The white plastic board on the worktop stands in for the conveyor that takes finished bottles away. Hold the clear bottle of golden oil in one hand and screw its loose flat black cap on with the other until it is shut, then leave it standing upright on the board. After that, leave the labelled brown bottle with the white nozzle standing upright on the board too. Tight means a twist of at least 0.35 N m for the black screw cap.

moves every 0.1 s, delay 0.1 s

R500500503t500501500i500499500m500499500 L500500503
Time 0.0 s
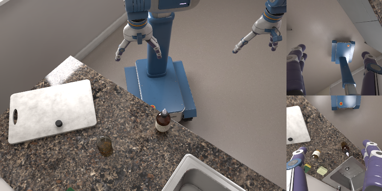C558 R496666397500600500599500516126t500425646i512574647m488574647e483591482 L608675415500600500401500484126t500575645i512426647m488426647e595592497

R497500501500502499500t500512500i500488500m500488500
R492504498501505497500
R484510494503510493500t500510499i500490499m500490499 L499499502
R474516489504516490500t500507499i500490499m500490499
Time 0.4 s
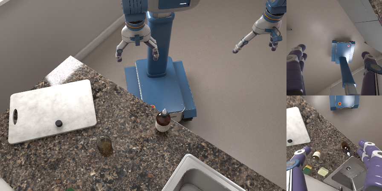C558 R495667396503600501599497511109t500436646i512562647m488562647e481591481 L608675415500600500401500484126t500575645i512426647m488426647e595592497

R466522487505521488500t500506500i500489500m500489500
R462526487506524487500t500506500i500488500m500488500
R460527488506525487500t500506500i500488500m500488500
R460527489506525488500t500507500i500488500m500488500
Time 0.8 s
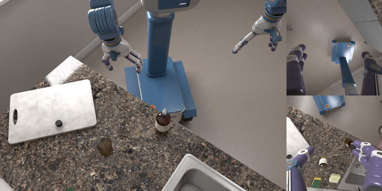C558 R482677390522597506596480480088t500444646i512549647m488549647e464597472 L607675415500600500401500484126t500575645i512426647m488426647e595592497

R459527490506525488500t500508500i500488500m500488500
R459528490506525488500t500509500i500495500m500495500
R458528491505525488500t500509500i500495500m500495500
R459526492505525489500t500509500
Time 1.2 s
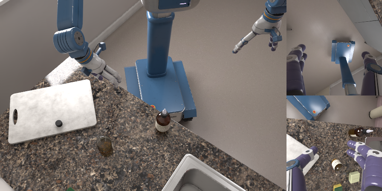C558 R466689384541591504578467446067t500454646i512538647m488538647e445609466 L608675415500600500401500484126t500575645i512426647m488426647e595592497

R459526493505526489500t500499500i500499500m500499500
R460525494505525489500t500507499i500492499m500492499
R460525494504526489500t500505500i500499500m500499500
R459524494504526489500
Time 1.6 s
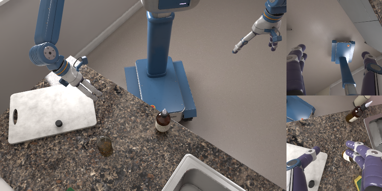C558 R450700379556583493547461421056t500460645i512533646m488533646e431622464 L608675415500600500401500484126t500575645i512426647m488426647e595592497

R459524495504526490500
R461523496504526490500
R462523497504527490500i500501500m500501500
R462522497504527490500
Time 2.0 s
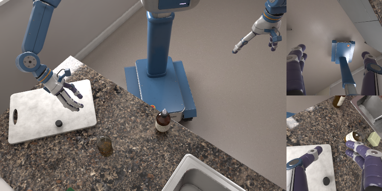C558 R434711375563574476509462408054t500463646i512535647m488535647e422634465 L607675415500600500401500484126t500575645i512426647m488426647e595592497

R462522498504527491500
R463521499505526491500
R464521501504526491500
R464520502504525492500
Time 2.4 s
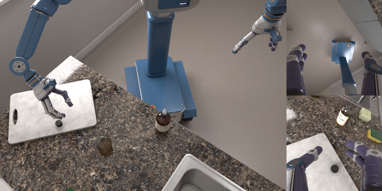C558 R418721371560567457469470410055t500463646i512535647m488535647e417644466 L608675415500600500401500484126t500575645i512426647m488426647e595592497

R470515504503520494500
R479509505502515496500
R489503505501509498500
R496499505
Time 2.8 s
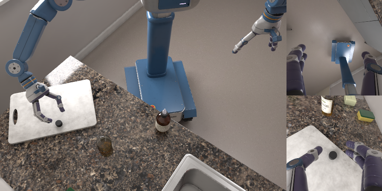C558 R407727370554564445445477420055t500463646i512535647m488535647e415651466 L607675415500600500401500484126t500575645i512426647m488426647e595592497

hold
hold
R500496506500501500500
hold
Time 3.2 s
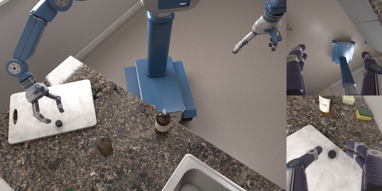C558 R407728370553564445444477420055t500463646i512535647m488535647e414652466 L608675415500600500401500484126t500575645i512426647m488426647e595592497

R500497506t500505500i500495500m500495500
R500501505
R501507504t500505500i500495500m500495500
R502516503500501501500t500501500i500499500m500499500
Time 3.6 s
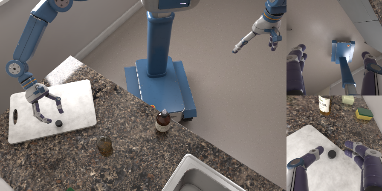C558 R407729370553564444444477420047t500467646i512532647m488532647e415652466 L608675415500600500401500484126t500575645i512426647m488426647e595592497

R502522502500502501500t500508498i500494499m500494499
R502522502t500502500i500499500m500499500
R502518504t500508498i500494499m500494499
R502510505t500499500i500500501m500500501
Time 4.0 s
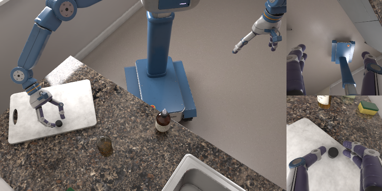C558 R408738368552564444443477421039t500472645i512528646m488528646e418658461 L608675415500600500401500484126t500575645i512426647m488426647e595592497

R500504506
R500499505t500497501i500502500m500502500
Rt500498501
hold
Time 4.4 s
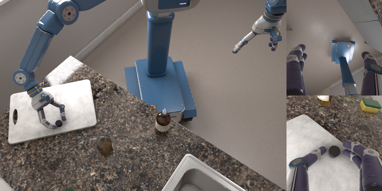C558 R408741368553564444443477421038t500473645i512528647m488528647e419661459 L608675415500600500401500484126t500575645i512426647m488426647e595592497

Rt500497501
Rm500488500
Rt500515501m500488501
Rt500514501m500489500
Rt500512500m500494500
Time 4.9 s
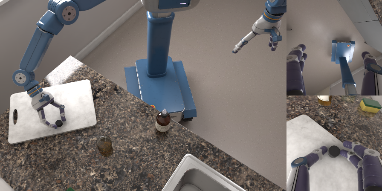C558 R408741368553564444443477421028t500479646i512528646m488519647e419661459 L608675415500600500401500484126t500575645i512426647m488426647e595592497

Rt500507499m500491498
Rm500485496
Rm500483495
Rm500484496
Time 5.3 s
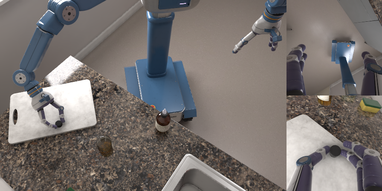C558 R408741368552564444443477421025t500482647i512528646m488520648e419661459 L608675415500600500401500484126t500575645i512426647m488426647e595592497

hold
hold
R500494506
R501489505
R505481501
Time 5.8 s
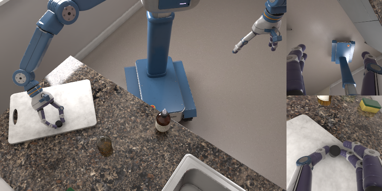C558 R408741368552564444443477421025t500481647i512528646m488519648e419660460 L608675415500600500401500484126t500575645i512426647m488426647e595592497

R511474497500501499500
R521467490500502498500
R530463484500502498500
R537460480500502498500
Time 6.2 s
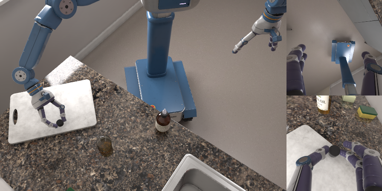C558 R413733365553563443442478421026t500480648i512528646m488518648e419654461 L607675415500600500401500484126t500575645i512426647m488426647e595592497

R539458480500503498500
R539456481500504498500
R539455482499504499500
R541458482499505500500
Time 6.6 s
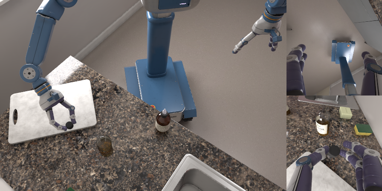C558 R429716354553561442439480423026t500480648i512528646m488518648e423641460 L608675415500600500401500484126t500575645i512426647m488426647e595592497

R544463481499506501500
R548475480500506502500
R549487480501506503500
R543500484501506503500
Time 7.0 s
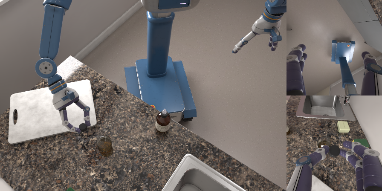C558 R448702345548562437434478428026t500480648i512528646m488518648e432629458 L607675415500600500401500484126t500575645i512426647m488426647e595592497

R534509490501505502500
R518511496
R507508500
R499503502
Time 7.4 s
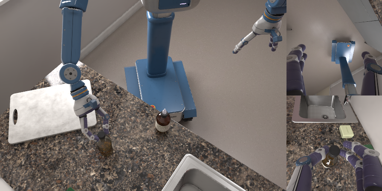C558 R463705339542564436431477432026t500480648i512528646m488518648e444626452 L608675415500600500401500484126t500575645i512426647m488426647e595592497

R498501503500501500500
hold
hold
hold
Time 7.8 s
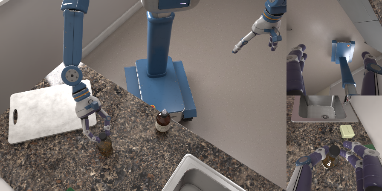C558 R464706338542564436430477432026t500480648i512528646m488518648e445627451 L607675415500600500401500484126t500575645i512426647m488426647e595592497

hold
R496498504
R496497505
hold
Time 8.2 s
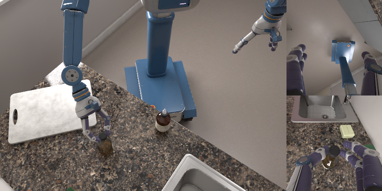C558 R464706338542564436430477432026t500480648i512528646m488518648e445627451 L608675415500600500401500484126t500575645i512426647m488426647e595592497

hold
hold
R498500503
R497502504
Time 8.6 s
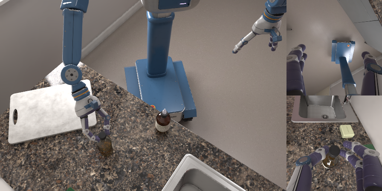C558 R463705339542564436430477432026t500480648i512528646m488518648e444627452 L608675415500600500401500484126t500575645i512426647m488426647e595592497

R496504505
R496505505
R496504505
R496504505
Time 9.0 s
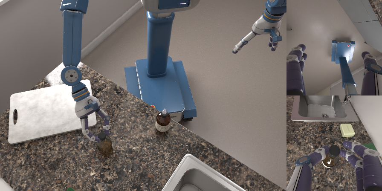C558 R463708339542564436430477432026t500480648i512528646m488518648e444627452 L608675415500600500401500484126t500575645i512426647m488426647e595592497

R496504504
R497504504
R497504504
R498504504
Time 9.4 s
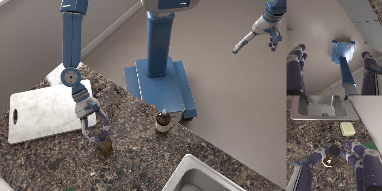C558 R462710340542564436430477432026t500480648i512528646m488518648e444628451 L608675415500600500401500484126t500575645i512426647m488426647e595592497

R498504503
R498504503
R498505503
R498505503
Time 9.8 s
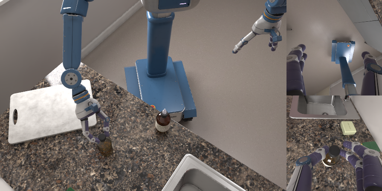C558 R462712340542564436430477432026t500480648i512528646m488518648e444629450 L608675415500600500401500484126t500575645i512426647m488426647e595592497

R498505503
R498504504
R498498503 L500500502
hold
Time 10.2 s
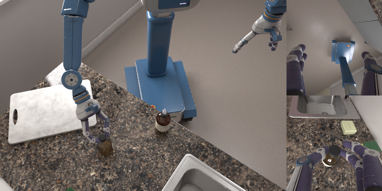C558 R462713340542564435430477432026t500481648i512528646m488518648e444630450 L608675415500600500401500484126t500575645i512426647m488426647e595592497

hold
L499499502
hold
hold
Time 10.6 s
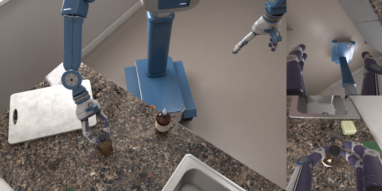C558 R462713340542564436430477432026t500480648i512528646m488518648e444630450 L608675415500600500401500484126t500575645i512426647m488426647e595592497

R498499503t500504499m500492498
Rt500501500m500499500
Rt500498500i500502500m500502500
Rt500496500i500505500m500504500
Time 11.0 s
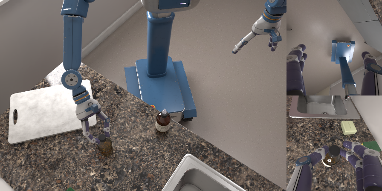C558 R462713340542564436430477432027t500479648i512528646m488519649e444630450 L607675415500600500401500484126t500575645i512426647m488426647e595592497

R498499503499500499500t500488498i500510500m500512498
R498499503499500497500t500479497i500520500m500522497
R497500504498500495500t500477498i500523500m500523498
R497500504497500493500t500485499i500514500m500516499
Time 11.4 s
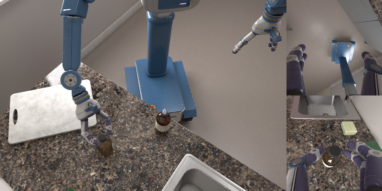C558 R462713340544563436430479432058t500463646i512543647m488535647e443631450 L608675415500600500401500484126t500575645i512426647m488426647e595592497

R497500504496499491500t500494500i500503500m500507500
R497499503495499490500i500495500
R497499503495500489500i500493500
R497500503495500489500
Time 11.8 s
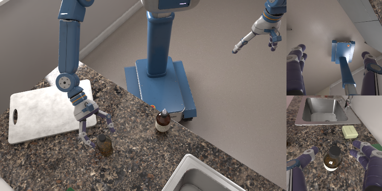C558 R462713340552553433429484432077t500454646i512549647m488545647e441634450 L607675415500600500401500484126t500575645i512426647m488426647e595592497

R497501503495499490500
R497504503496499491500
R497509503496500491500
R497514503496500492500
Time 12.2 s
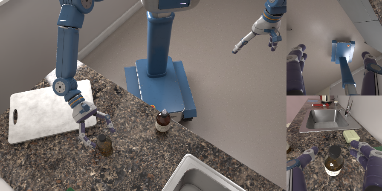C558 R462714340560541431428491431075t500454646i512546647m488545647e439640448 L607675415500600500401500484126t500575645i512426647m488426647e595592497

R497519503496500493500
R498521503497500493500
R498521503497500493500
R498521503497500494500
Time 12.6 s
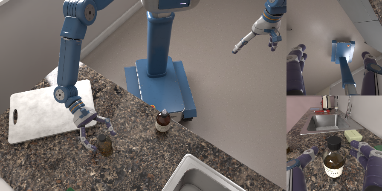C558 R462723339565531430428496431075t500454646i512546647m488545647e440650445 L607675415500600500401500484126t500575645i512426647m488426647e595592497

R499520503497500494500
R499518504497500494500
R499512505498500496500
R500507506499500498500
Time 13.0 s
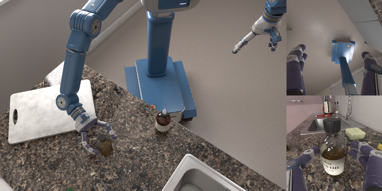C558 R462731339568522430428499430075t500454646i512546647m488545647e443663442 L607675415500600500401500484126t500575645i512426647m488426647e595592497

hold
R499499505
hold
hold
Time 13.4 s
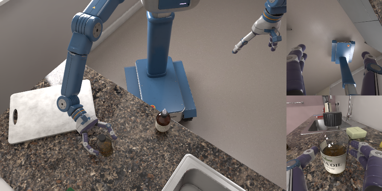C558 R462733339568520430429500430075t500454646i512546647m488545647e444666441 L608675415500600500401500484126t500575645i512426647m488426647e595592497

Rt500503500i500495500m500495500
hold
Ri500495500m500495500
Rt500504500i500495500m500495500
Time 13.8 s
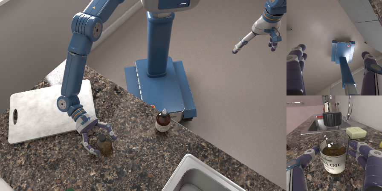C558 R462733339568521430428500430069t500456646i512542647m488541647e444666441 L607675415500600500401500484126t500575645i512426647m488426647e595592497

Rt500504500i500495500m500495500
Rt500504500i500495500m500495500
Rt500505500i500495500m500495500
Rt500505500i500495500m500501500
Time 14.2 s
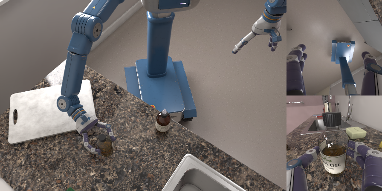C558 R462733339568521430428500430059t500460646i512536647m488537647e444666441 L607675415500600500401500484126t500575645i512426647m488426647e595592497

Rt500505500i500495500m500501500
Rt500505499m500495499
Rt500517496i500487497m500486497
Rt500527492i500478494m500478495
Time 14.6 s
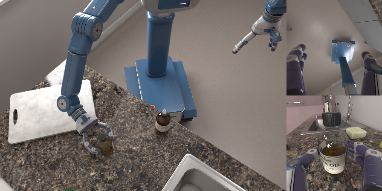C558 R462733339568521430428500430055t500463646i512534647m488536646e444666441 L608675415500600500401500484126t500575645i512426647m488426647e595592497

Rt500531490i500476493m500476494
Rt500531489i500475493m500475494
hold
Rt500531490
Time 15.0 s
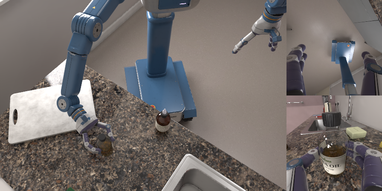C558 R462733339568521430428500430051t500465645i512533646m488534646e444666441 L608675415500600500401500484126t500575645i512426647m488426647e595592497

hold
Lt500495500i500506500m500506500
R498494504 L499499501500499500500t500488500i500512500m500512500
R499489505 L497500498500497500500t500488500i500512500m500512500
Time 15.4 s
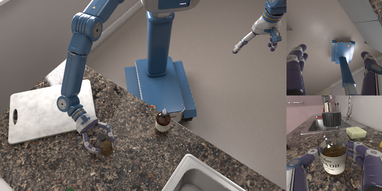C558 R462733339568521430428500430051t500465645i512533646m488535646e444666441 L607675415500600500401500484124t500572646i512430647m488430647e595592497

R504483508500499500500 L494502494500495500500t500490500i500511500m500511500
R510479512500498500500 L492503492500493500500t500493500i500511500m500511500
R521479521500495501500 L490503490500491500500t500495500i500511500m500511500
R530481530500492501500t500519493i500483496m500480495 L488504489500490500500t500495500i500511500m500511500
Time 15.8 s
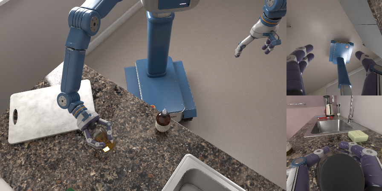C558 R465726342570520431430500429010t500489638i512514642m488517642e443660442 L605677411500600501403500476096t500559646i512445647m488445647e593593494

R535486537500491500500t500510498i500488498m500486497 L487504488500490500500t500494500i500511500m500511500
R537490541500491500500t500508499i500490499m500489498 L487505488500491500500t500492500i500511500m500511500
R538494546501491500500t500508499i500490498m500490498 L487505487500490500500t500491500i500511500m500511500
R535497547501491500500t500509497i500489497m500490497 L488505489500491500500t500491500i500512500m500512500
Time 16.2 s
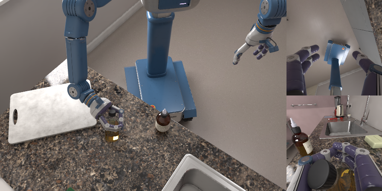C558 R481721356577520440439500421000t500498637i512504641m488505641e441646445 L600679405500600502407501463075t500551646i512459647m488459647e589597488

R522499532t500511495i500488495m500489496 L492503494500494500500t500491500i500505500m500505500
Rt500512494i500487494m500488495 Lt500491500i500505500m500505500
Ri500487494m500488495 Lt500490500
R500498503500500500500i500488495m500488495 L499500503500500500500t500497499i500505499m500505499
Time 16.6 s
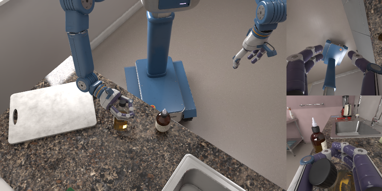C558 R489721366581520445444500417000t500500638i512503642m488503642e439640448 L598680402500600502410501456056t500540646i512467647m488467647e587599484

Rt500506497i500492497m500492497 Lt500498500i500502500m500502500
Rt500501500i500497499m500496499 L500499503t500494499i500504499m500504499
R498499502t500496502i500500501m500500501 Lt500499500i500499500m500499500
Rt500491503i500506502m500506502 Lt500496499i500503499m500502499
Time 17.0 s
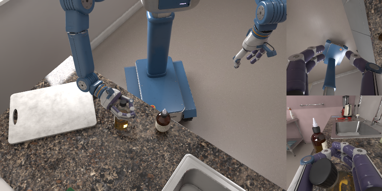C558 R490721367581520445444500417000t500498640i512503644m488504643e440640448 L598680403500600502410501456046t500534645i512471646m488471646e587599485

R497499501t500474506i500523504m500523504 L499499502t500498500i500498500m500498500
R496499500t500461505i500538503m500533504 Lt500498500
R495499499t500464502i500531501m500535501
R495499498i500524499m500524499
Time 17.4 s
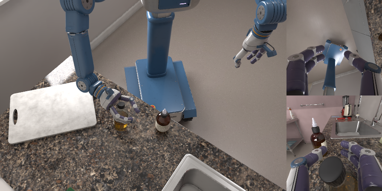C558 R489721366581520445444500417045t500467646i512530648m488529648e440640448 L598680402500600502410501456045t500532645i512470646m488469646e587599484

R495499498i500512499
R495499498t500497500i500506499
R495499498m500502499
R495499498
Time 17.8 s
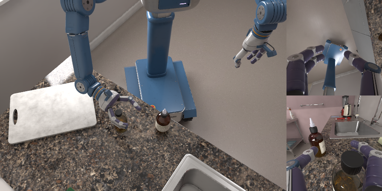C558 R488721364581520445444500417076t500452645i512546647m488546647e440641447 L598680402500600502410501456046t500532645i512469646m488469646e587599484

R495499498m500499500
R495499498m500499500
R495499498
R494498498
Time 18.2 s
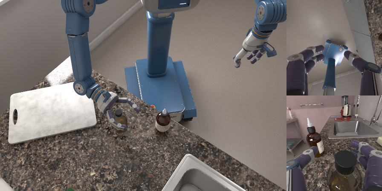C558 R487721363581520445444500417077t500452645i512546647m488546646e440642447 L598680402500600502410501456046t500532645i512469646m488469646e587599484

R494498498
R495499498
R496499498
R496499499
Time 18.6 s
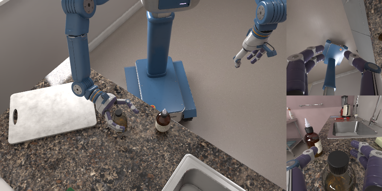C558 R485721361581520445444500417077t500452645i512546647m488546646e441643446 L598680402500600502410501456046t500532645i512469646m488469646e587599484

hold
R497499502
hold
hold
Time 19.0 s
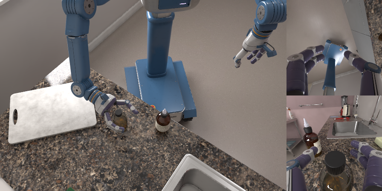C558 R485721360581520445444500417077t500452645i512546647m488546646e441644446 L598680402500600502410501456046t500532645i512469646m488469646e587599484

R496501503t500502500i500498500m500498500
R494504504t500503500m500497500
R490509507t500508500i500494500m500494500
R486512510t500502500i500497500m500497500
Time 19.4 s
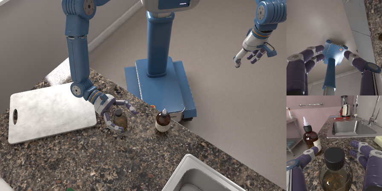C558 R484722361581520445444500417073t500454645i512544647m488544646e441644446 L598680402500600502410501456046t500532645i512469646m488469646e587599484

R484515511t500499500i500501500m500501500
R483516511500501501500i500502500
R485514511
R487512510
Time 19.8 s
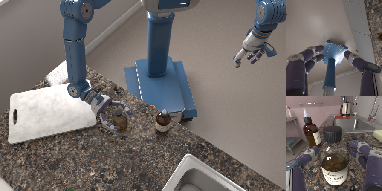C558 R478729364581520445444500417071t500455645i512543647m488543646e438649446 L597680402500600502410501456046t500532645i512469646m488469646e587599484

R490508508
R493505505
hold
R498500503
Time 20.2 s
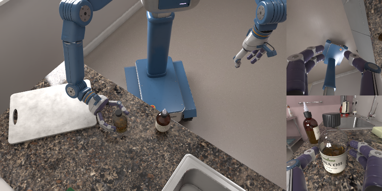C558 R475732366581520445444500417071t500455645i512544646m488544646e436652447 L597680402500600502410501456046t500532645i512469646m488469646e587599484

hold
hold
Rt500505500i500495500m500495500
hold
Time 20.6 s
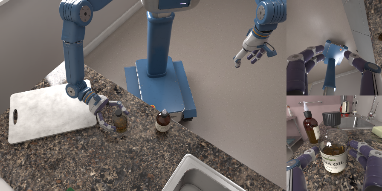C558 R475733366581520445444500417071t500455645i512543646m488544646e436652447 L598680402500600502410501456046t500532645i512469646m488469646e587599484

Rt500505500i500495500m500495500
Rt500505500i500495500m500495500
Rt500505500i500495500m500495500
Rt500505500i500495500m500495500
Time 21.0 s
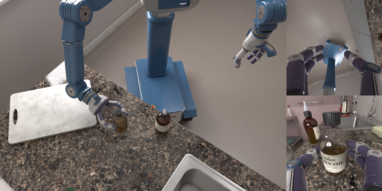C558 R475733366581521445444500417059t500462645i512537647m488537646e436652447 L598680402500600502410501456046t500532645i512469646m488469646e587599484

Rt500499500i500495500m500500501
Rt500511498i500492499m500492499
Rt500523495i500484497m500483497
Rt500533490i500477494m500476494
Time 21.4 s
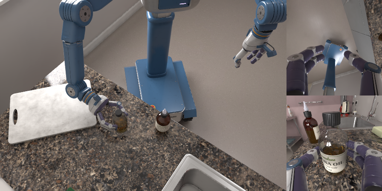C558 R475733366581520445444500417055t500463645i512535647m488535647e436652447 L598680402500600502410501456046t500532645i512469646m488469646e587599484

Rt500531490
Rt500532490i500475494m500475494
hold
hold
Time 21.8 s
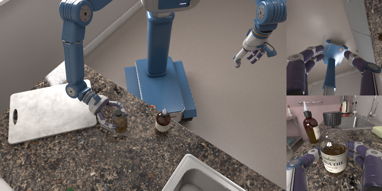C558 R475733366581521445444500417053t500465645i512535646m488535646e436652447 L598680402500600502410501456046t500532645i512469646m488469646e587599484

R498495502
R498492502
R498487502
R498485503
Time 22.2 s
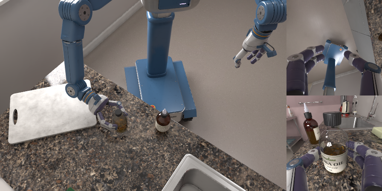C558 R475731366581521445444500417053t500465645i512535646m488535646e436651447 L597680402500600502410501456046t500532645i512469646m488469646e587599484

R498486503
R498488503
hold
hold
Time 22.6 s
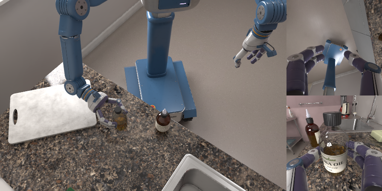C558 R475726366581521445444500417053t500465645i512535646m488535646e434648449 L598680402500600502410501456046t500532645i512469646m488469646e587599484

hold
R504496505500499500500 L498500501500499500500
R512493509500498500500 L496500499500498500500
R525490516500496500500 L494501496500496500500
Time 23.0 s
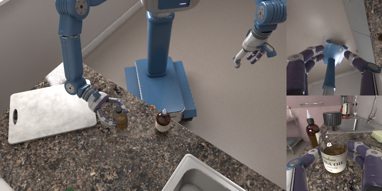C558 R477726367581520446445500417053t500465645i512535646m488535646e434647450 L597681402500600503411502455046t500532645i512469646m488469646e587600484

R535488522500495500500 L492503494499494500500
R541489529500494500500 L490504492499492500500
R543492534500493500500 L489504491500491500500
R544495537500493500500 L488504491500491500500
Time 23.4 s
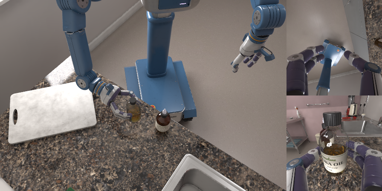C558 R492722376585520452451500413053t500465645i512535646m488535646e436641450 L594682398500600502415502447046t500532645i512469646m488469646e585602481

R543498536500494500500 L487505492500492500500
R545500534500494500500 L487505492499492500500
R547501530500494500500 L488504492499492500500
R552501523500494500500 L488504491499492500500
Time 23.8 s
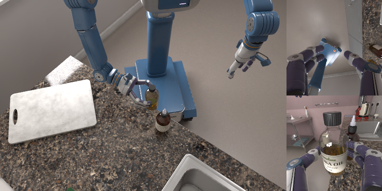C558 R512722390589520460459500409053t500465645i512535646m488535646e444635448 L589684393501600502423502437046t500532645i512469646m488469646e583606477

R554500515500495500500 L489505491499492500500
R554499506 L489506492499491501500
R554499499500498500500 L488505493499491501500
R556499492500498500500 L487504493499492500500
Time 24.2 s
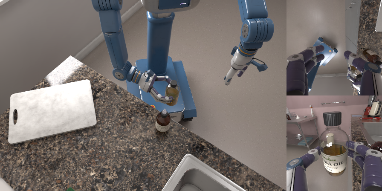C558 R534722394591521465464500407053t500465645i512535646m488535646e468632442 L585687388500600502431501427046t500532645i512469646m488469646e581611473

R556498487 L488505494499492500500
R556498484 L488507496500492500500
R555497482 L489508497500492500500
R553496482 L490509498500493500500
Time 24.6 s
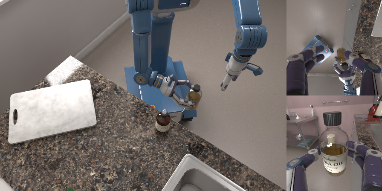C558 R557723389592521466466500406053t500465645i512535646m488535646e496633442 L580689384500600502441502420046t500532645i512469646m488469646e579615469

R548495485 L492511501500495500500
R535495490 L495512504
R523494494500502499500 L497513506500499500500
R510495498 L498511507
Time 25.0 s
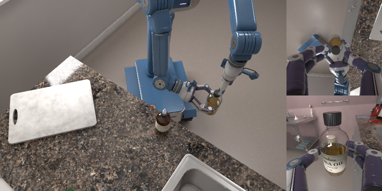C558 R575722382592521466465500406053t500465645i512535646m488535646e511638446 L578693382500600501446501416046t500532645i512469646m488469646e578619467

R503497501 L499507507
L499504507
hold
hold
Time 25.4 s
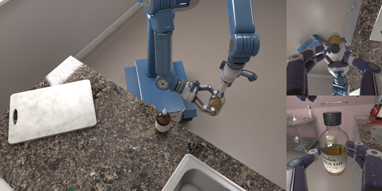C558 R576722381591520465464501407053t500465645i512535646m488535646e513638447 L577695381501600500446501416046t500532645i512469646m488469646e578620466

hold
hold
hold
R501498504 L499502509
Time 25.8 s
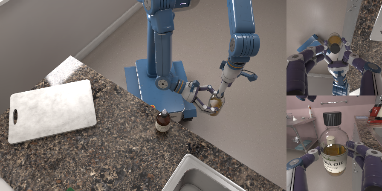C558 R576722381591520465464501407053t500465645i512535646m488535646e513638447 L577695381501600500446500416046t500532645i512469646m488469646e578620466

L499501509
hold
hold
hold
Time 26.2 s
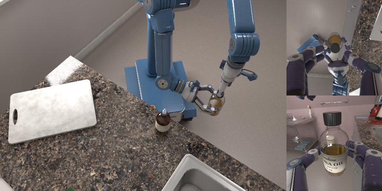C558 R576722382591520465464501407053t500465645i512535646m488535646e513638447 L577695382501600500446500416046t500532645i512469646m488469646e577619467

L499508507501500501500t500495500i500504500m500504500
L499513506
L498518505t500495500i500504500m500504500
L498519505t500498500i500501500m500501500
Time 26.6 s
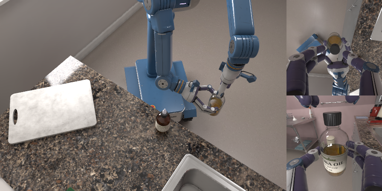C558 R576722382591520465464501407053t500465645i512535646m488535646e513638447 L577697381500600500446500416038t500528645i512472646m488472646e578620466

L498517506t500491498i500507499m500507499
L499510507t500497499i500502500m500502500
L499505507t500492498i500506499m500506499
Lt500504501i500499501m500499501
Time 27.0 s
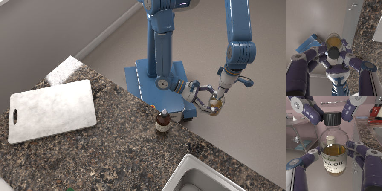C558 R576722381591520465464501407053t500465645i512535646m488535646e513638447 L577703381500600500446500416029t500522644i512476646m488476646e577622464

hold
Lt500506502
Lt500497501i500505500m500505500
L500502508i500505500m500505500
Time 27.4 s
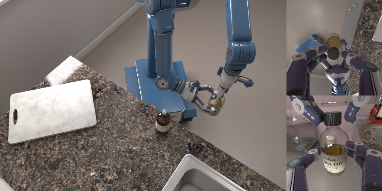C558 R576722382591520465464501407053t500465645i512535646m488535646e513638447 L577703381500600500446500416033t500526645i512476647m488476647e577622464

L501503507t500495500i500505500m500505500
Lt500494500i500505500m500505500
Lt500494500i500505500m500501500
Lt500499500i500505500
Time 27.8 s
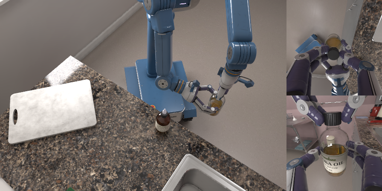C558 R576722382591520465464501407053t500465645i512535647m488535646e513638447 L577703380500600500446500416022t500520646i512482647m488480647e578623464

Lt500489495i500508497m500509497
Lt500479490i500515493m500518493
Lt500478490i500516493
Lm500518494
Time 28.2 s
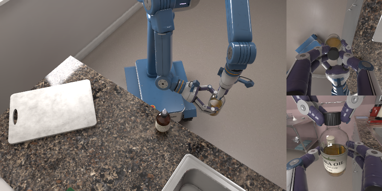C558 R576721382591520465464501407053t500465645i512535647m488535646e513638447 L577703380500600500446500416018t500518645i512483646m488481646e578623464

Lm500517494
hold
hold
L499502508501512500500
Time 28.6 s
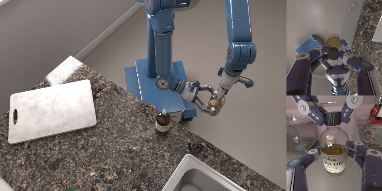C558 R576722381591520465464500407053t500465645i512535647m488535646e513638447 L577703380500600500446500416018t500518645i512483646m488482646e578623464

L499502508501533500500
L499502508500549501500
L498503508500554501500t500478490i500517494m500518494
L499503508501555500500t500475488i500519492m500520492
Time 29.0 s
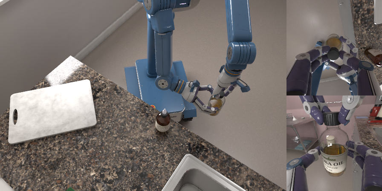C558 R576722381591520465464500407053t500465645i512535647m488535646e513638447 L577703380499600500413499451018t500518645i512483646m488482646e578622464

L499502508501554500500t500473486i500521491m500522491
L499502508500554501500t500472485i500522490m500523490
L499502508500555501500
L499502508500554500500
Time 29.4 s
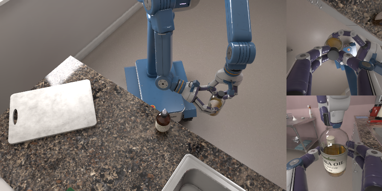C558 R576722381591521465464501407053t500465645i512535647m488535646e513638447 L577703381499600500403499526017t500517645i512483646m488482646e577622464

L499502508500556500500
Ri500474493 L499502507501555500500
L499502507501555500500
L500502507501555500500
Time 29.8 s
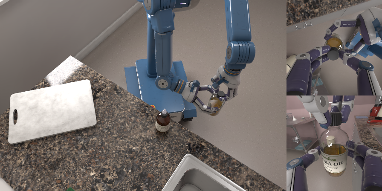C558 R576722381591520465464501407053t500465645i512535647m488535646e513638447 L577703381500600500449500586017t500517645i512483646m488482646e577622465

L500502508500555501500
L500502508501555501500
L500502508501556500500
L500503507500555500500
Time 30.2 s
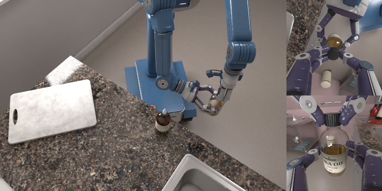C558 R576722381591520465464501407053t500465645i512535647m488535646e513638447 L577703381499600500526500597017t500517645i512483646m488482646e577622465

L500503507500554500500
L500503506501556500500
L500502506501555500500
L500503506501555500500
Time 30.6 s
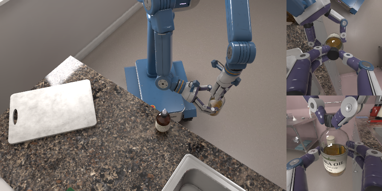C558 R576722381591520465464501407053t500465645i512535647m488535646e513638447 L577704381500600500586500551017t500517645i512483646m488482646e578622465

L500503507501554500500
L500503507501555500500
L499502507500555500500
L499502507500554500500
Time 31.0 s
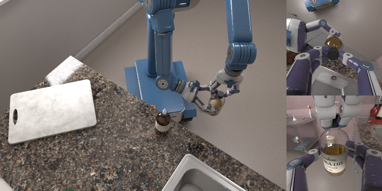C558 R576722382591520465464501407053t500465645i512535647m488535646e513639447 L578704381500600500597500476017t500517645i512483646m488482646e578622464

L499502507501555500500
L499502506501555500500
L499502506500556500500
L499502506500543500500
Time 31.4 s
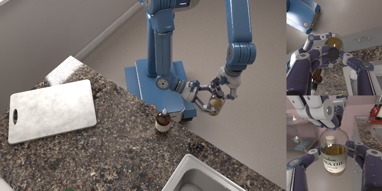C558 R576722382591520465464500407053t500465645i512535646m488535646e514638447 L578704381500600501553501415017t500517645i512483646m488482646e578622464

L499501506500523500500
hold
hold
hold
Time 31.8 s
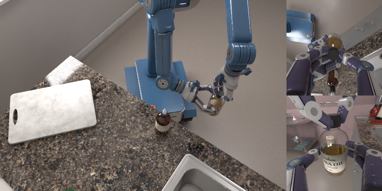C558 R576722382591520465464500407053t500465645i512534646m488535646e514638447 L577704381500600500525500403017t500517645i512483646m488482646e578622464

Lt500486494i500512496m500512496
Lt500499500i500501500m500501500
Lt500502500i500498500m500498500
Lt500503500i500496500m500496500
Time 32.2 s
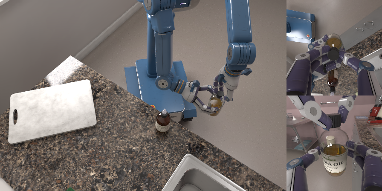C558 R576722381591520465464500407053t500465645i512535646m488535646e514638447 L578704381500600500525500403020t500519645i512483646m488481647e578622464

L499502507501500500500t500506500i500493500m500494500
Lt500506500i500493500m500494500
Lm500497500
Li500498500
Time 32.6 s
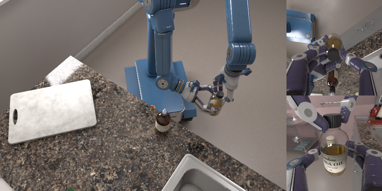C558 R576721381591520465464500407053t500465645i512535646m488535646e513638447 L577704381500600500525500403033t500525645i512476646m488475647e578623464

L499501508501496500500
L497500509501489500500
L497500509500475500500
L497501508500458500500
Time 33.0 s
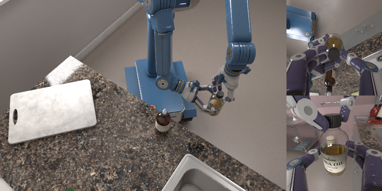C558 R576722381591520465464501407053t500465645i512535646m488535646e513638447 L577704381500600500536500407034t500526645i512475646m488475647e578622464

L498501507501447501500
L499501507501443501500
L500501507501442500500
L499501507501443500500
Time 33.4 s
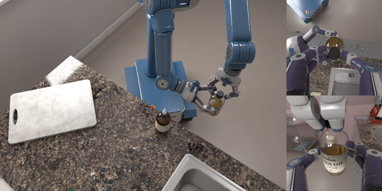C558 R576722382591520465464501407053t500465645i512535646m488535646e513638447 L577704381499600500590500456034t500526645i512475646m488475647e577622465

L499501506501442500500
L499501506501441500500
L499501507501443500500
L499501507501443500500
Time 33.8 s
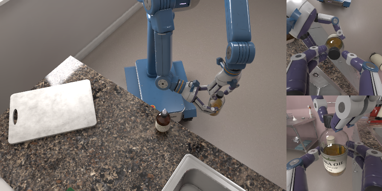C558 R576722382591520465464501407053t500465645i512535646m488535646e513638447 L577704381500600500593500536034t500526645i512475646m488475647e577622465

L499501507501442500500
L499501507501442500500
L499501507501441500500
L499501506500442500500
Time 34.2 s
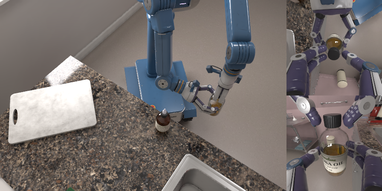C558 R576722382591520465464501407053t500465645i512535646m488535646e513638447 L577704381500600500536500593034t500526645i512475646m488475647e577622465

L499501506500455500500
L499501506500477500500
hold
hold
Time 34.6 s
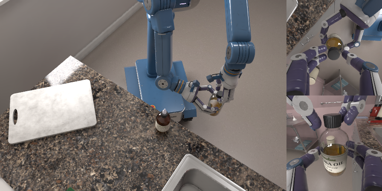C558 R576722382591520465464501407053t500465645i512535646m488535646e513638447 L577704381500600500485500599034t500526645i512475646m488475647e577622465

L499500506501500501500
hold
L498500506t500496500i500505500m500505500
hold
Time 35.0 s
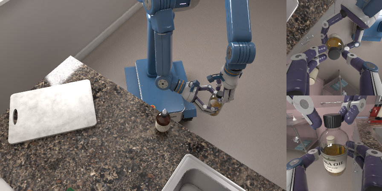C558 R576722382591520465464501407053t500465645i512535646m488535646e513638447 L577704381499600500485500599034t500526645i512475646m488475647e577622465

L497501507t500496500i500505500m500505500
Lt500496500i500505500m500505500
Lt500496500i500505500m500505500
L499501507t500498500i500505500m500505500
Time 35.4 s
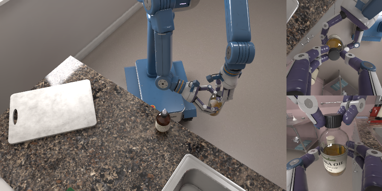C558 R576722382591520465464501407053t500465645i512535646m488535646e513638447 L576703381499600500485500599023t500521645i512481646m488481647e577622465

Lt500501500i500505500m500500499
Li500505500
Lt500493498i500503499m500506498
Lt500481493i500510495m500514495
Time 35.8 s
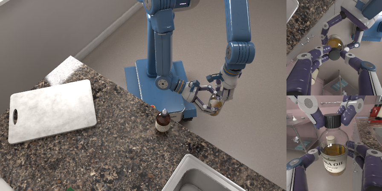C558 R576722382591520465464500407053t500465645i512535646m488535646e513638447 L576703381499600500485500599022t500522646i512485647m488481646e577622465

Lt500477490i500514493m500518494
Lt500479491i500514494
hold
Li500514494m500518493
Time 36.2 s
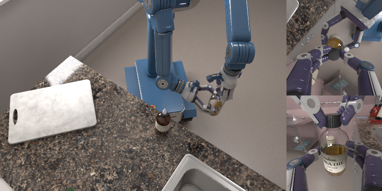C558 R576721381591520465464501407053t500465645i512535646m488535646e513638447 L576703381499600500485500599017t500519645i512486646m488483646e577622465

Lt500479491
L499501507501513500500i500515494m500519493
L499501508500534500500t500478490
L500502508500550500500t500477489i500516493m500520492
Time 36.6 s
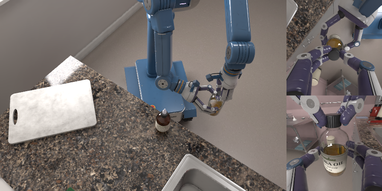C558 R576721381591520465464501407053t500465645i512535646m488535646e513638447 L576703381499600500497500600017t500519645i512486646m488483646e577622465

L500502508501556500500t500476488i500517492m500521491
R501498504 L500502507501557500500t500473487i500519492m500523490
L500502507501557500500t500473486i500519491
L500503507500556500500
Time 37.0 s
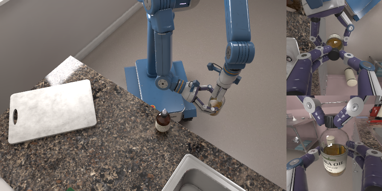C558 R576721381591520465464501407053t500465645i512535646m488535646e513638447 L576704381500600500568500573017t500519645i512487646m488483646e577622465

L500503507500557500500
L500503507501556500500
L500503507501557500500
L500503506501550500500
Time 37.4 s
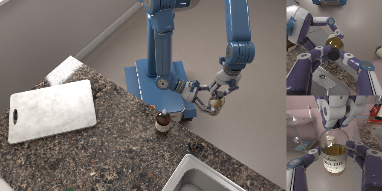C558 R576721382591520465464501407053t500465645i512535646m488535646e513638447 L577704381500600500600500502016t500518644i512487646m488483646e577622465

L500502506501538500500
L500502506501529500500m500524490
L500502507500525500500
L500503507500525500500
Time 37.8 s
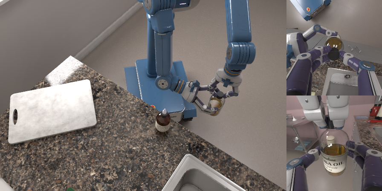C558 R576722381591520464463501407053t500465645i512535646m488535646e513638447 L577704381500600500588500452016t500518644i512486646m488483646e577622465

L499503507501525500500
L499502506501522500500
L499502506501516500500
R499498503500500500500 L499501507500498500500
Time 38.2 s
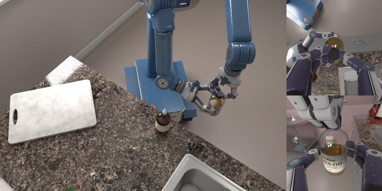C558 R576722381591520463462501407053t500465645i512534646m488535646e514638447 L577704381500600500569500428017t500518644i512486646m488483646e578622465

L499501507
L499501507501497500500
Lt500474487m500525488
hold
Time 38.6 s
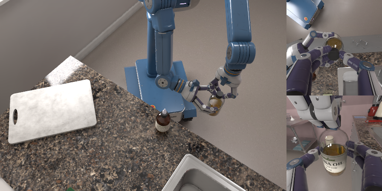C558 R576722381590521462461501408053t500465646i512534646m488535646e514638448 L577704381499600500573500432016t500518644i512486646m488483646e577622465

Lt500480491i500515494m500519492
Lt500493497i500505498m500507498
R501498504 Lt500501500i500499500m500499500
Lt500503500i500497500m500497500
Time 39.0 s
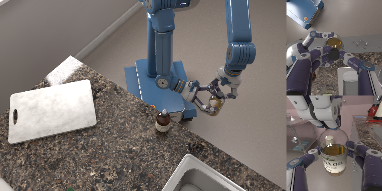C558 R576722381590521463462501408053t500465646i512534646m488535646e514638448 L577704381499600500573501432018t500519644i512485646m488483646e578622465

Lt500504500i500495500m500495500
Lt500510500i500487500m500489500
Lt500509501m500489500
Lt500504501i500493501m500494500
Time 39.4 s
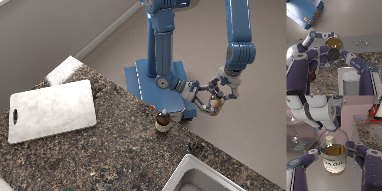C558 R576722381591521463462501407053t500465645i512534646m488535646e514638447 L577704381500600500572500431034t500527645i512476646m488475647e578622465

L499500507m500499500
L499497507
R500498503 L499493507
R496499505500499500500 L501485508
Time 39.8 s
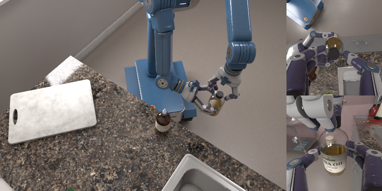C558 R576722381591521463462501407053t500465645i512534646m488535646e514638447 L577703381500600500572500431040t500529646i512472647m488471647e578622465

R490499507500498500500 L504478509
R477500512499495500500 L510475512500500500500t500501500
R464500517499493500500 L518476517
R453500523499492500500 L525483522
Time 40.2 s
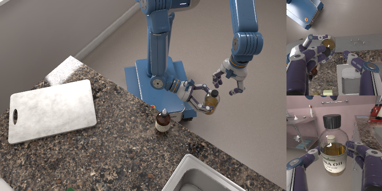C558 R569722384592521467467500406053t500465645i512534646m488535646e510637446 L580694383500600499573500431040t500529646i512472647m488472647e579618467

R447498525500492500500 L530489525
R443497525500492500500 L532492525
R442497521501493500500 L529492522
R441497515501495499500 L521494517
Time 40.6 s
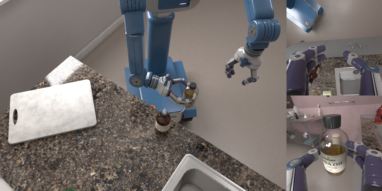C558 R548722393595521477476500403053t500465645i512534646m488535646e490634441 L593689391499600500572500431041t500530646i512472647m488472647e585609474

R438497509 L513496512
R437498501500499500500 L505497507
R437500494
R439501487499501501500
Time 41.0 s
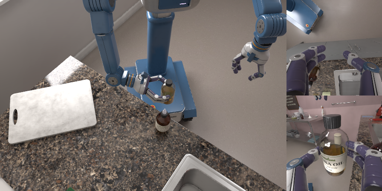C558 R523721395596519480480501402053t500465645i512534646m488535646e461634442 L598688395499600500572500431041t500530646i512472647m488472647e589605478

R440501484499502501500
R439500481500503501500
R439500481500504501500
R437499482500505501500
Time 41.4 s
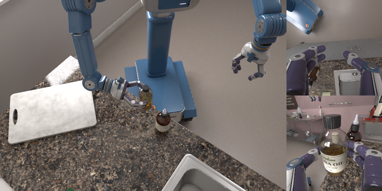C558 R499722388595520478477500403053t500465645i512534646m488535646e441640447 L598688395500600500572500431041t500530646i512472647m488472647e588605478

R438497485501505501500
R437496488501506501500
R438496491501508501500
R436496494500510500500
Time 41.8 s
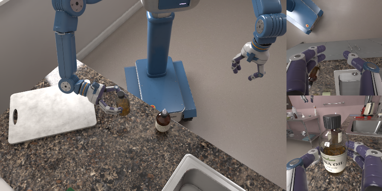C558 R475722381594520471470500404053t500465645i512534646m488535646e430646452 L598688395500600500572500431041t500530646i512472647m488472647e588605478

R436496496500511500500
R438497498500513501500
R439497500500515501500
R438496501500516501500
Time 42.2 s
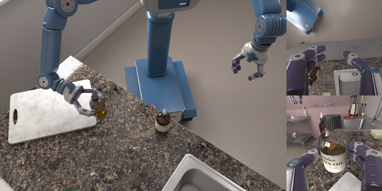C558 R449722377588520457456501410053t500465645i512534646m488535646e420652460 L598688395500600500572500431041t500530646i512472647m488472647e588605477

R438495502500515501500 L500499503
R441495504500514500500
R448496505500513500500
R459501505500511500500
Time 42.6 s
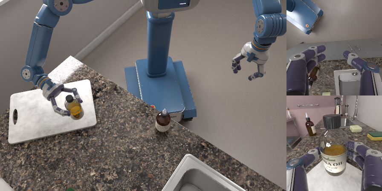C558 R424722377578520440439501421053t500465645i512534646m488535646e413656467 L598688395500600500572500431041t500530646i512472647m488472647e588605477

R474505504500507501500
R488507504
R498505504
R501502504500501500500
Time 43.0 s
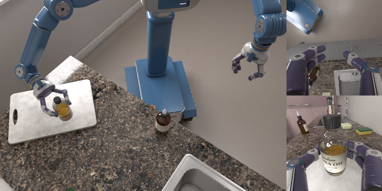C558 R414725376573520434433500426053t500465645i512534646m488535646e413661467 L598688395500600500572500431041t500530646i512472647m488472647e588605477

hold
hold
hold
R500497504
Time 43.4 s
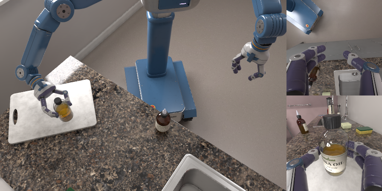C558 R415726376572520434433500426053t500465645i512534646m488535646e413663466 L598688395500600500572500431041t500530646i512472647m488472647e588605477

R500500504
R501502504500501501500
R501502505
R501502505
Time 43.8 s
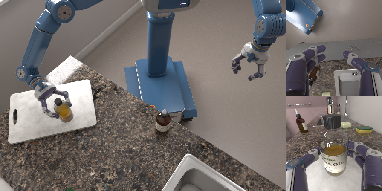C558 R415728376572520434432500426053t500465645i512534646m488535646e414664465 L598688394500600500572500431041t500530646i512472647m488472647e588605477

R500502504
R501502504
R501501504
R500501504
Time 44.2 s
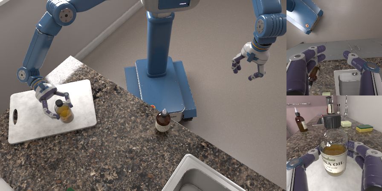C558 R415730376572520434432500426053t500465645i512534646m488535646e415666464 L598688395500600500572500431041t500530646i512472647m488472647e588605477

R500496504
hold
hold
hold
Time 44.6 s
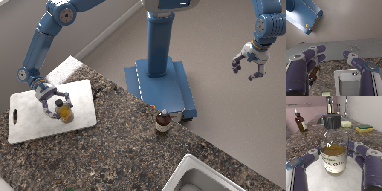C558 R415730376572520434432500426053t500465645i512534646m488535646e415666464 L598688395500600500572500431041t500530646i512472647m488472647e588605477

hold
hold
Rt500520495i500485497m500485498
Rt500503500i500497500m500497500
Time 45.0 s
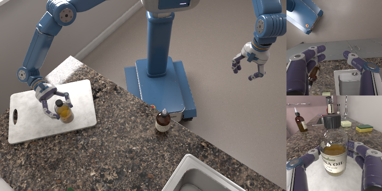C558 R415730376572520434432500426053t500465645i512534646m488535646e415666464 L598688395500600500572500431041t500530646i512472647m488472647e588605477

Rt500498500i500502500m500502500
Rt500496500i500503500m500503500
Rt500493500i500507500m500507500
Rt500488500i500511500m500511500
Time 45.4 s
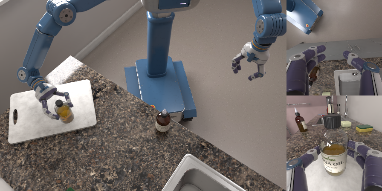C558 R415730376572520434432500426059t500461646i512537646m488538647e415666464 L598688395500600500572500431041t500530646i512472647m488472647e588605477

Rt500492500i500509500m500508500
Ri500505500
hold
hold
R499496505
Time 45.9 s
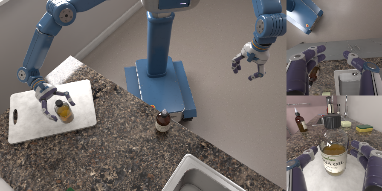C558 R415730376572520434432500426077t500452646i512547647m488546647e415666464 L598688395500600500572500431041t500530646i512472647m488472647e588605477

R497495508
R491494513
R483491520
R478489528500499500500
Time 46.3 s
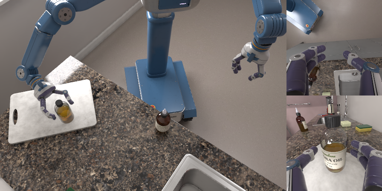C558 R412729379572520434432500427077t500452646i512547647m488546647e414665465 L598688395500600500572500431041t500530646i512472647m488472647e588605477

R478489538500497499500
R487491546500494497500
R504494550499491494500
R523495550499487492500
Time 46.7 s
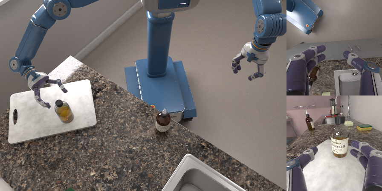C558 R405727393576518438437502423078t500452646i512547647m488546647e408666473 L598688395500600500572500431041t500530646i512472647m488472647e588605477

R540493542497485490500
R553489529496484489500
R561486512495486490500
R564485497496489492500
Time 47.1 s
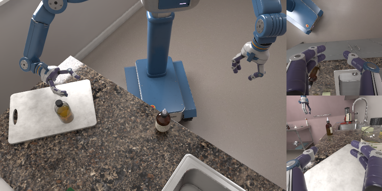C558 R422725407589503454454506411078t500452646i512547647m488546647e405664480 L598688395500600500572500431041t500530646i512472647m488472647e588605477

R564486487497492494500
R564489481499494496500
R564492478500495499500
R564495476501497501500
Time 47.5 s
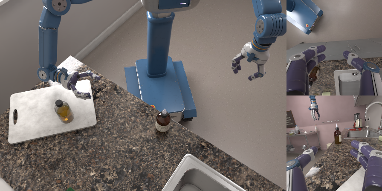C558 R448721400593494464465505407078t500452646i512547647m488546647e410659471 L598688395500600500572500431041t500530646i512472647m488472647e588605477

R564499475502498503500
R564504475503498505500
R563508476504498507500
R561511474504498508500
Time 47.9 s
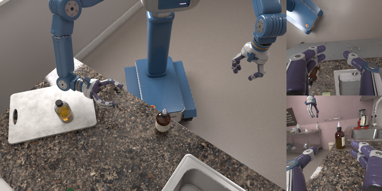C558 R474722389595500469469506405078t500452646i512547647m488546647e424653456 L598688395500600500572500431041t500530646i512472647m488472647e588605478

R555513472503497509500
R549513469501496510500
R538509469498494509500
R527504474497494507500 L499499503
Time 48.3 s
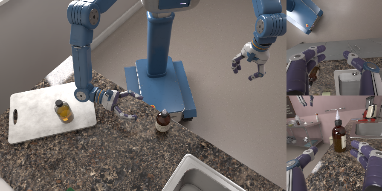C558 R495728377596512475474505404078t500452646i512547647m488546647e444652443 L598688395500600500572500431041t500530646i512472647m488472647e588605478

R516501483498495505500
R507499492498497503500
R501498498499499502500
hold
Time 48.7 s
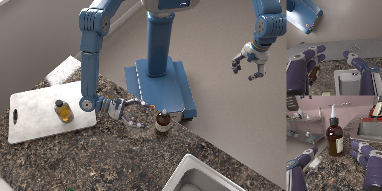C558 R501729370597517482481500402078t500452646i512547647m488546647e454657438 L598688395500600500572500431041t500530646i512472647m488472647e588605478

hold
hold
hold
hold
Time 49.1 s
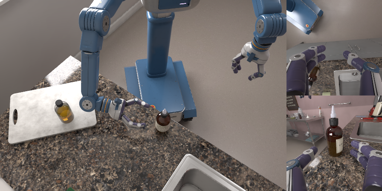C558 R501729370597517481481500402078t500452646i512547647m488546647e454657438 L598688395500600500572500431041t500530646i512472647m488472647e588605478

R499500502
hold
R499499502
hold
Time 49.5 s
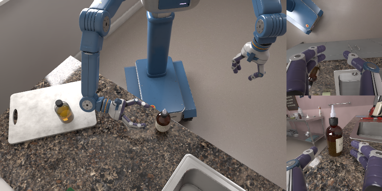C558 R501729370597517481481500402078t500452646i512547647m488546647e454657438 L598688395500600500572500431041t500530646i512472647m488472647e588605478

hold
R503499502t500502500i500498500m500499500
R509500500t500504500i500497500m500497500
R518502498t500501500i500499500m500499500
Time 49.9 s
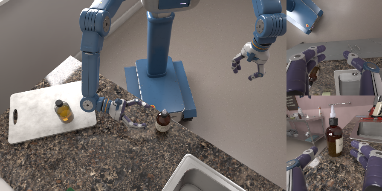C558 R502729369597517481481500402076t500453646i512546647m488546647e454657438 L598688395500600500572500431041t500530646i512472647m488472647e588605478

R525503496t500504500i500497500m500497500
R529504496t500499500i500501500m500501500
R529504497t500499500i500501500m500501500
R525503498i500501500m500501500
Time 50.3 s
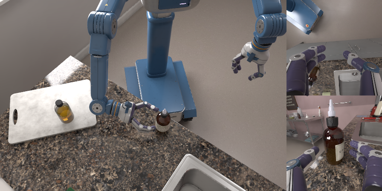C558 R513731367597517481481500402073t500455646i512545647m488545647e461659436 L598688395500600500572500431041t500530646i512472647m488472647e588605478

R520502499
R513501501
R507500502
hold
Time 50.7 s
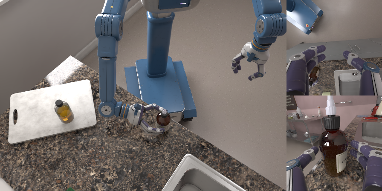C558 R521732365597517481481500402074t500454646i512545647m488545647e467660435 L598688395500600500572500431041t500530646i512472647m488472647e588605478

hold
hold
R499499502t500505500i500495500m500495500
hold
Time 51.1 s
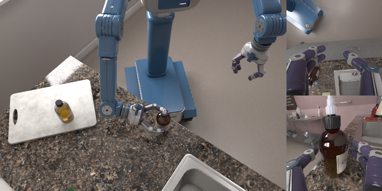C558 R521732365597517481481500402074t500454646i512545647m488545647e468660435 L598688395500600500572500431041t500530646i512472647m488472647e588605478

Ri500495500m500495500
Rt500504500i500495500m500495500
Rt500505500i500495500m500495500
Rt500505500i500495500m500495500
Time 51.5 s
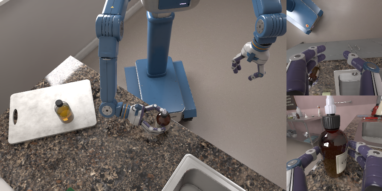C558 R521733365597517481481500402062t500460646i512539647m488539647e468661435 L598688395500600500572500431041t500530646i512472647m488472647e588605478

Rt500505500i500495500m500495500
Rt500499500i500495500m500495500
Rt500501500i500499500m500499500
Rt500509498i500495499m500495499
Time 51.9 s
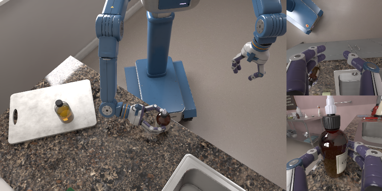C558 R521733365597517481481500402056t500461646i512534647m488535647e468661435 L598688395500600500572500431041t500530646i512472647m488472647e588605478

Rt500518496i500490498m500490498
Rt500522495i500485497m500485497
hold
Rt500521495i500484496m500483496
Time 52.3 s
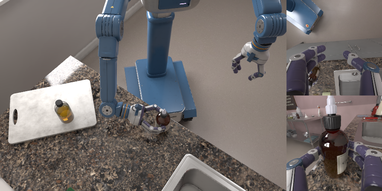C558 R521733365597517481481500402053t500465645i512534647m488535647e468661435 L598688395500600500572500431041t500530646i512472647m488472647e588605478

hold
Rt500520495
hold
R499496503
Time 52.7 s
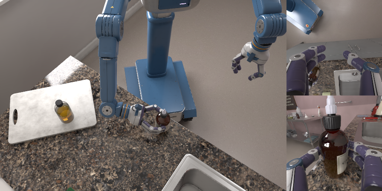C558 R521733365597517481481500402052t500465645i512534646m488535646e468661435 L598688395500600500572500431041t500530646i512472647m488472647e588605478

R499492503
R494487504
R487482507500501501500
R475478513500502501500
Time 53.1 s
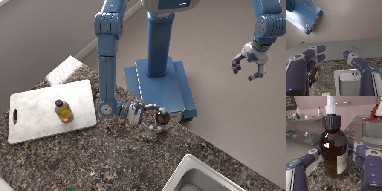C558 R520730365597517481481500402052t500465645i512534646m488535646e467658435 L598688395500600500572500431041t500530646i512472647m488472647e588605478

R463479520500504501500
R453482527500505500500
R448487532500505500500
R446491534500505500500
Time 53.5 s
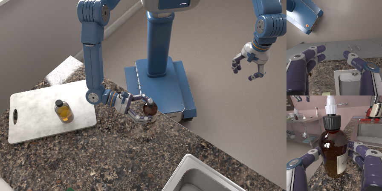C558 R505722373595518475475500403052t500465645i512534646m488535646e454646440 L598688395500600500572501431041t500530646i512472647m488472647e588605478

R445496533500504500500
R444498531500504500500
R442500530500504500500
R440500529
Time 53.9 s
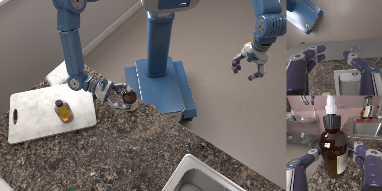C558 R484721386594517469469500405052t500465645i512534646m488534646e431643453 L598688395500600500572501431041t500530646i512472647m488472647e588605477

R438500529501502500500
R437498527
R437496527
R439495526500501500500
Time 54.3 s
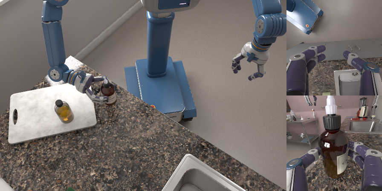C558 R460722395593516467466500406052t500465645i512534646m488534646e412650471 L598688395500600500572500431041t500530646i512472647m488472647e589605477

R439495526500502500500
R439494525500504500500
R440493522500506500500
R440492518501509500500
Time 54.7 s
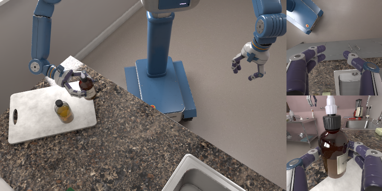C558 R436722402592516463462500407052t500465645i512534646m488534646e403659485 L598688395500600500572500431041t500530646i512472647m488472647e588605477

R441491511501512500500
R444490503500515501500
R451491496500517501500
R460494493500516501500
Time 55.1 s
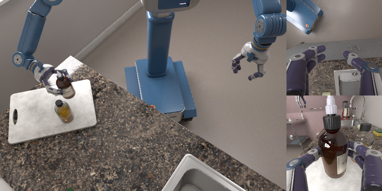C558 R411722402583516447446501416052t500465645i512534646m488534646e401663488 L598688395500600500572500431041t500530646i512472647m488472647e588605477

R474500493500511501500
R487504496500507501500
R498506500
R502503503
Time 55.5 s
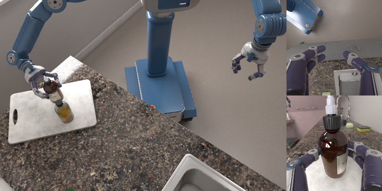C558 R400724398575516436435501424052t500465645i512534646m488534646e404665482 L598688395500600500572500431041t500530646i512472647m488472647e588605478

hold
hold
hold
R502495504
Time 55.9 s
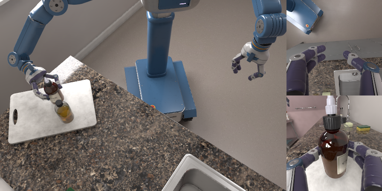C558 R401726398575516436435501424052t500465645i512534646m488534646e405666479 L598688395500600500572500431041t500530646i512472647m488472647e588605478

hold
hold
hold
hold
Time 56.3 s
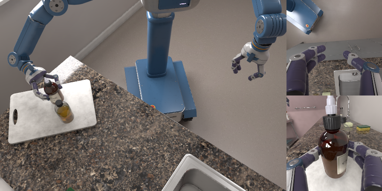C558 R401726398575517436435501424052t500465645i512534646m488534646e405666479 L598688395500600500572500431041t500530646i512472647m488472647e588605478

R503494505
hold
R502494505
hold
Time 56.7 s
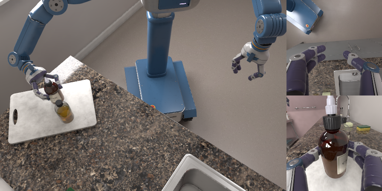C558 R401726398575517436435500424052t500465645i512534646m488534646e405665480 L598688395500600500572500431041t500530646i512472647m488472647e588605478

hold
hold
R502497504
R502499504
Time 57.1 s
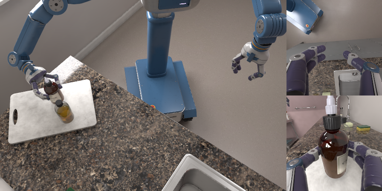C558 R401726398575517436435501424052t500465645i512534646m488534646e405665480 L598688395500600500572500431041t500530646i512472647m488472647e588605478

R503501504
R503501504500501501500
R502502504
R502501504
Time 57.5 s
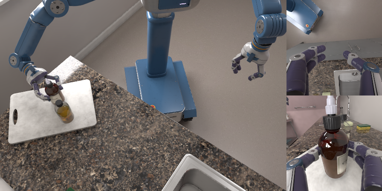C558 R401728398575517436435500424052t500465645i512534646m488534646e406666478 L598688395500600500572500431041t500530646i512472647m488472647e588605478

R502502504501500501500
R502501504
R502501504
R502495504
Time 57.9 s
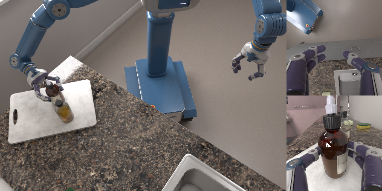C558 R401730398575517436435500424052t500465645i512534646m488535646e407668476 L598688395500600500572500431041t500530646i512472647m488472647e588605478

hold
hold
L499499503
hold
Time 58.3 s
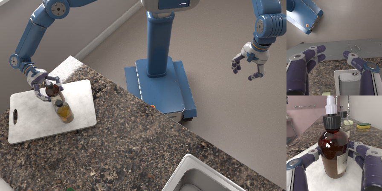C558 R401730398575518436435500424052t500465645i512534646m488535646e406667477 L598688395500600500572500431041t500530646i512472647m488472647e588605478

hold
Rt500510499i500492499m500491499
Rt500501500i500500501m500500501
Rt500498500i500502500m500502500
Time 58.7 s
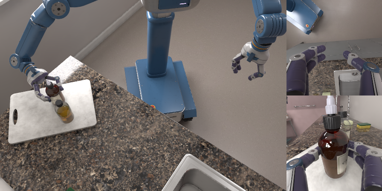C558 R401730398575518436435500424053t500464645i512534646m488535646e406667477 L598688395500600500572500431041t500530646i512472647m488472647e588605478

Rt500496500i500504500m500504500
Rt500490500i500510500m500510500
Rt500489500i500510500m500510500
Rt500493500m500506500
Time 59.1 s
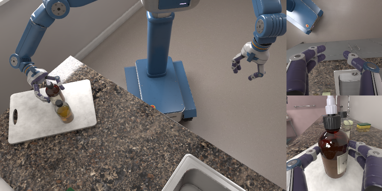C558 R401730398575518436435500424068t500457645i512541647m488542647e406667477 L598688395500600500572500431041t500530646i512472647m488472647e588605478

Rt500498500
R500496505i500501500
R498495507
R493494512
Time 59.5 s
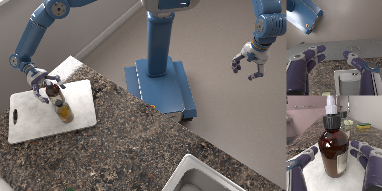C558 R400730399575518436435500424076t500453645i512546647m488546647e407668477 L598688395500600500572500431041t500530646i512472647m488472647e588605478

R486492517
R479490523
R476488526
R477483526499500500500
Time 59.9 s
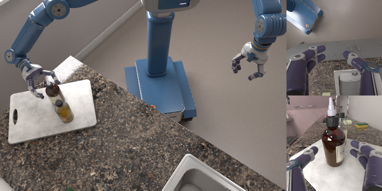C558 R393728405574518436435500424076t500453645i512546647m488546647e406670479 L598688395500600500572500431041t500530646i512472647m488472647e588605478

R480475524
R483469521
R487467519500499500500
R492471516
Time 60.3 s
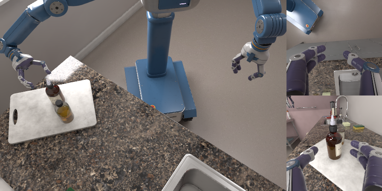C558 R383719413575518436435500424076t500453645i512546647m488546647e403670484 L598688395500600500572500431041t500530646i512472647m488472647e588605478

R496479512
R500487508
R503493505
hold
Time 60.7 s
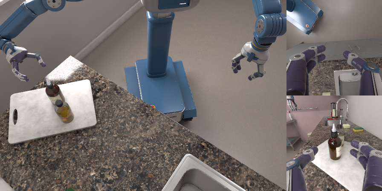C558 R380713416575518437435500424076t500453645i512546647m488546647e401668489 L598688395500600500572500431041t500530646i512472647m488472647e588605478

hold
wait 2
R505496504
hold
R505496504
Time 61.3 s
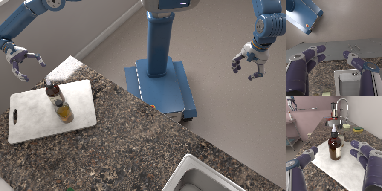C558 R380713416575518437436500424076t500453645i512546647m488546647e401668490 L598688395500600500572500431041t500530646i512472647m488472647e588605478

hold
hold
hold
hold
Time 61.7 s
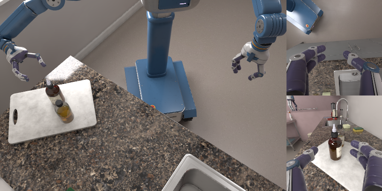C558 R380713416575518437435500424076t500453645i512546647m488546647e401668490 L598688395500600500572500431041t500530646i512472647m488472647e588605478

hold
hold
hold
hold
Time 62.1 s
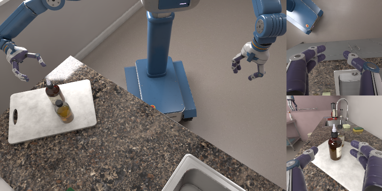C558 R380713416575518437435500424076t500453645i512546647m488546647e401668490 L598688395500600500572500431041t500530646i512472647m488472647e588605478

hold
hold
hold
hold
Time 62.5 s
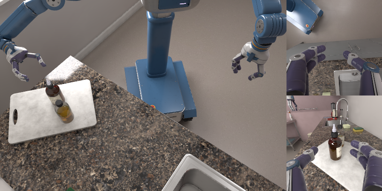C558 R380713416575518437436500424076t500453645i512546647m488546647e401668490 L598688395500600500572500431041t500530646i512472647m488472647e588605478

done
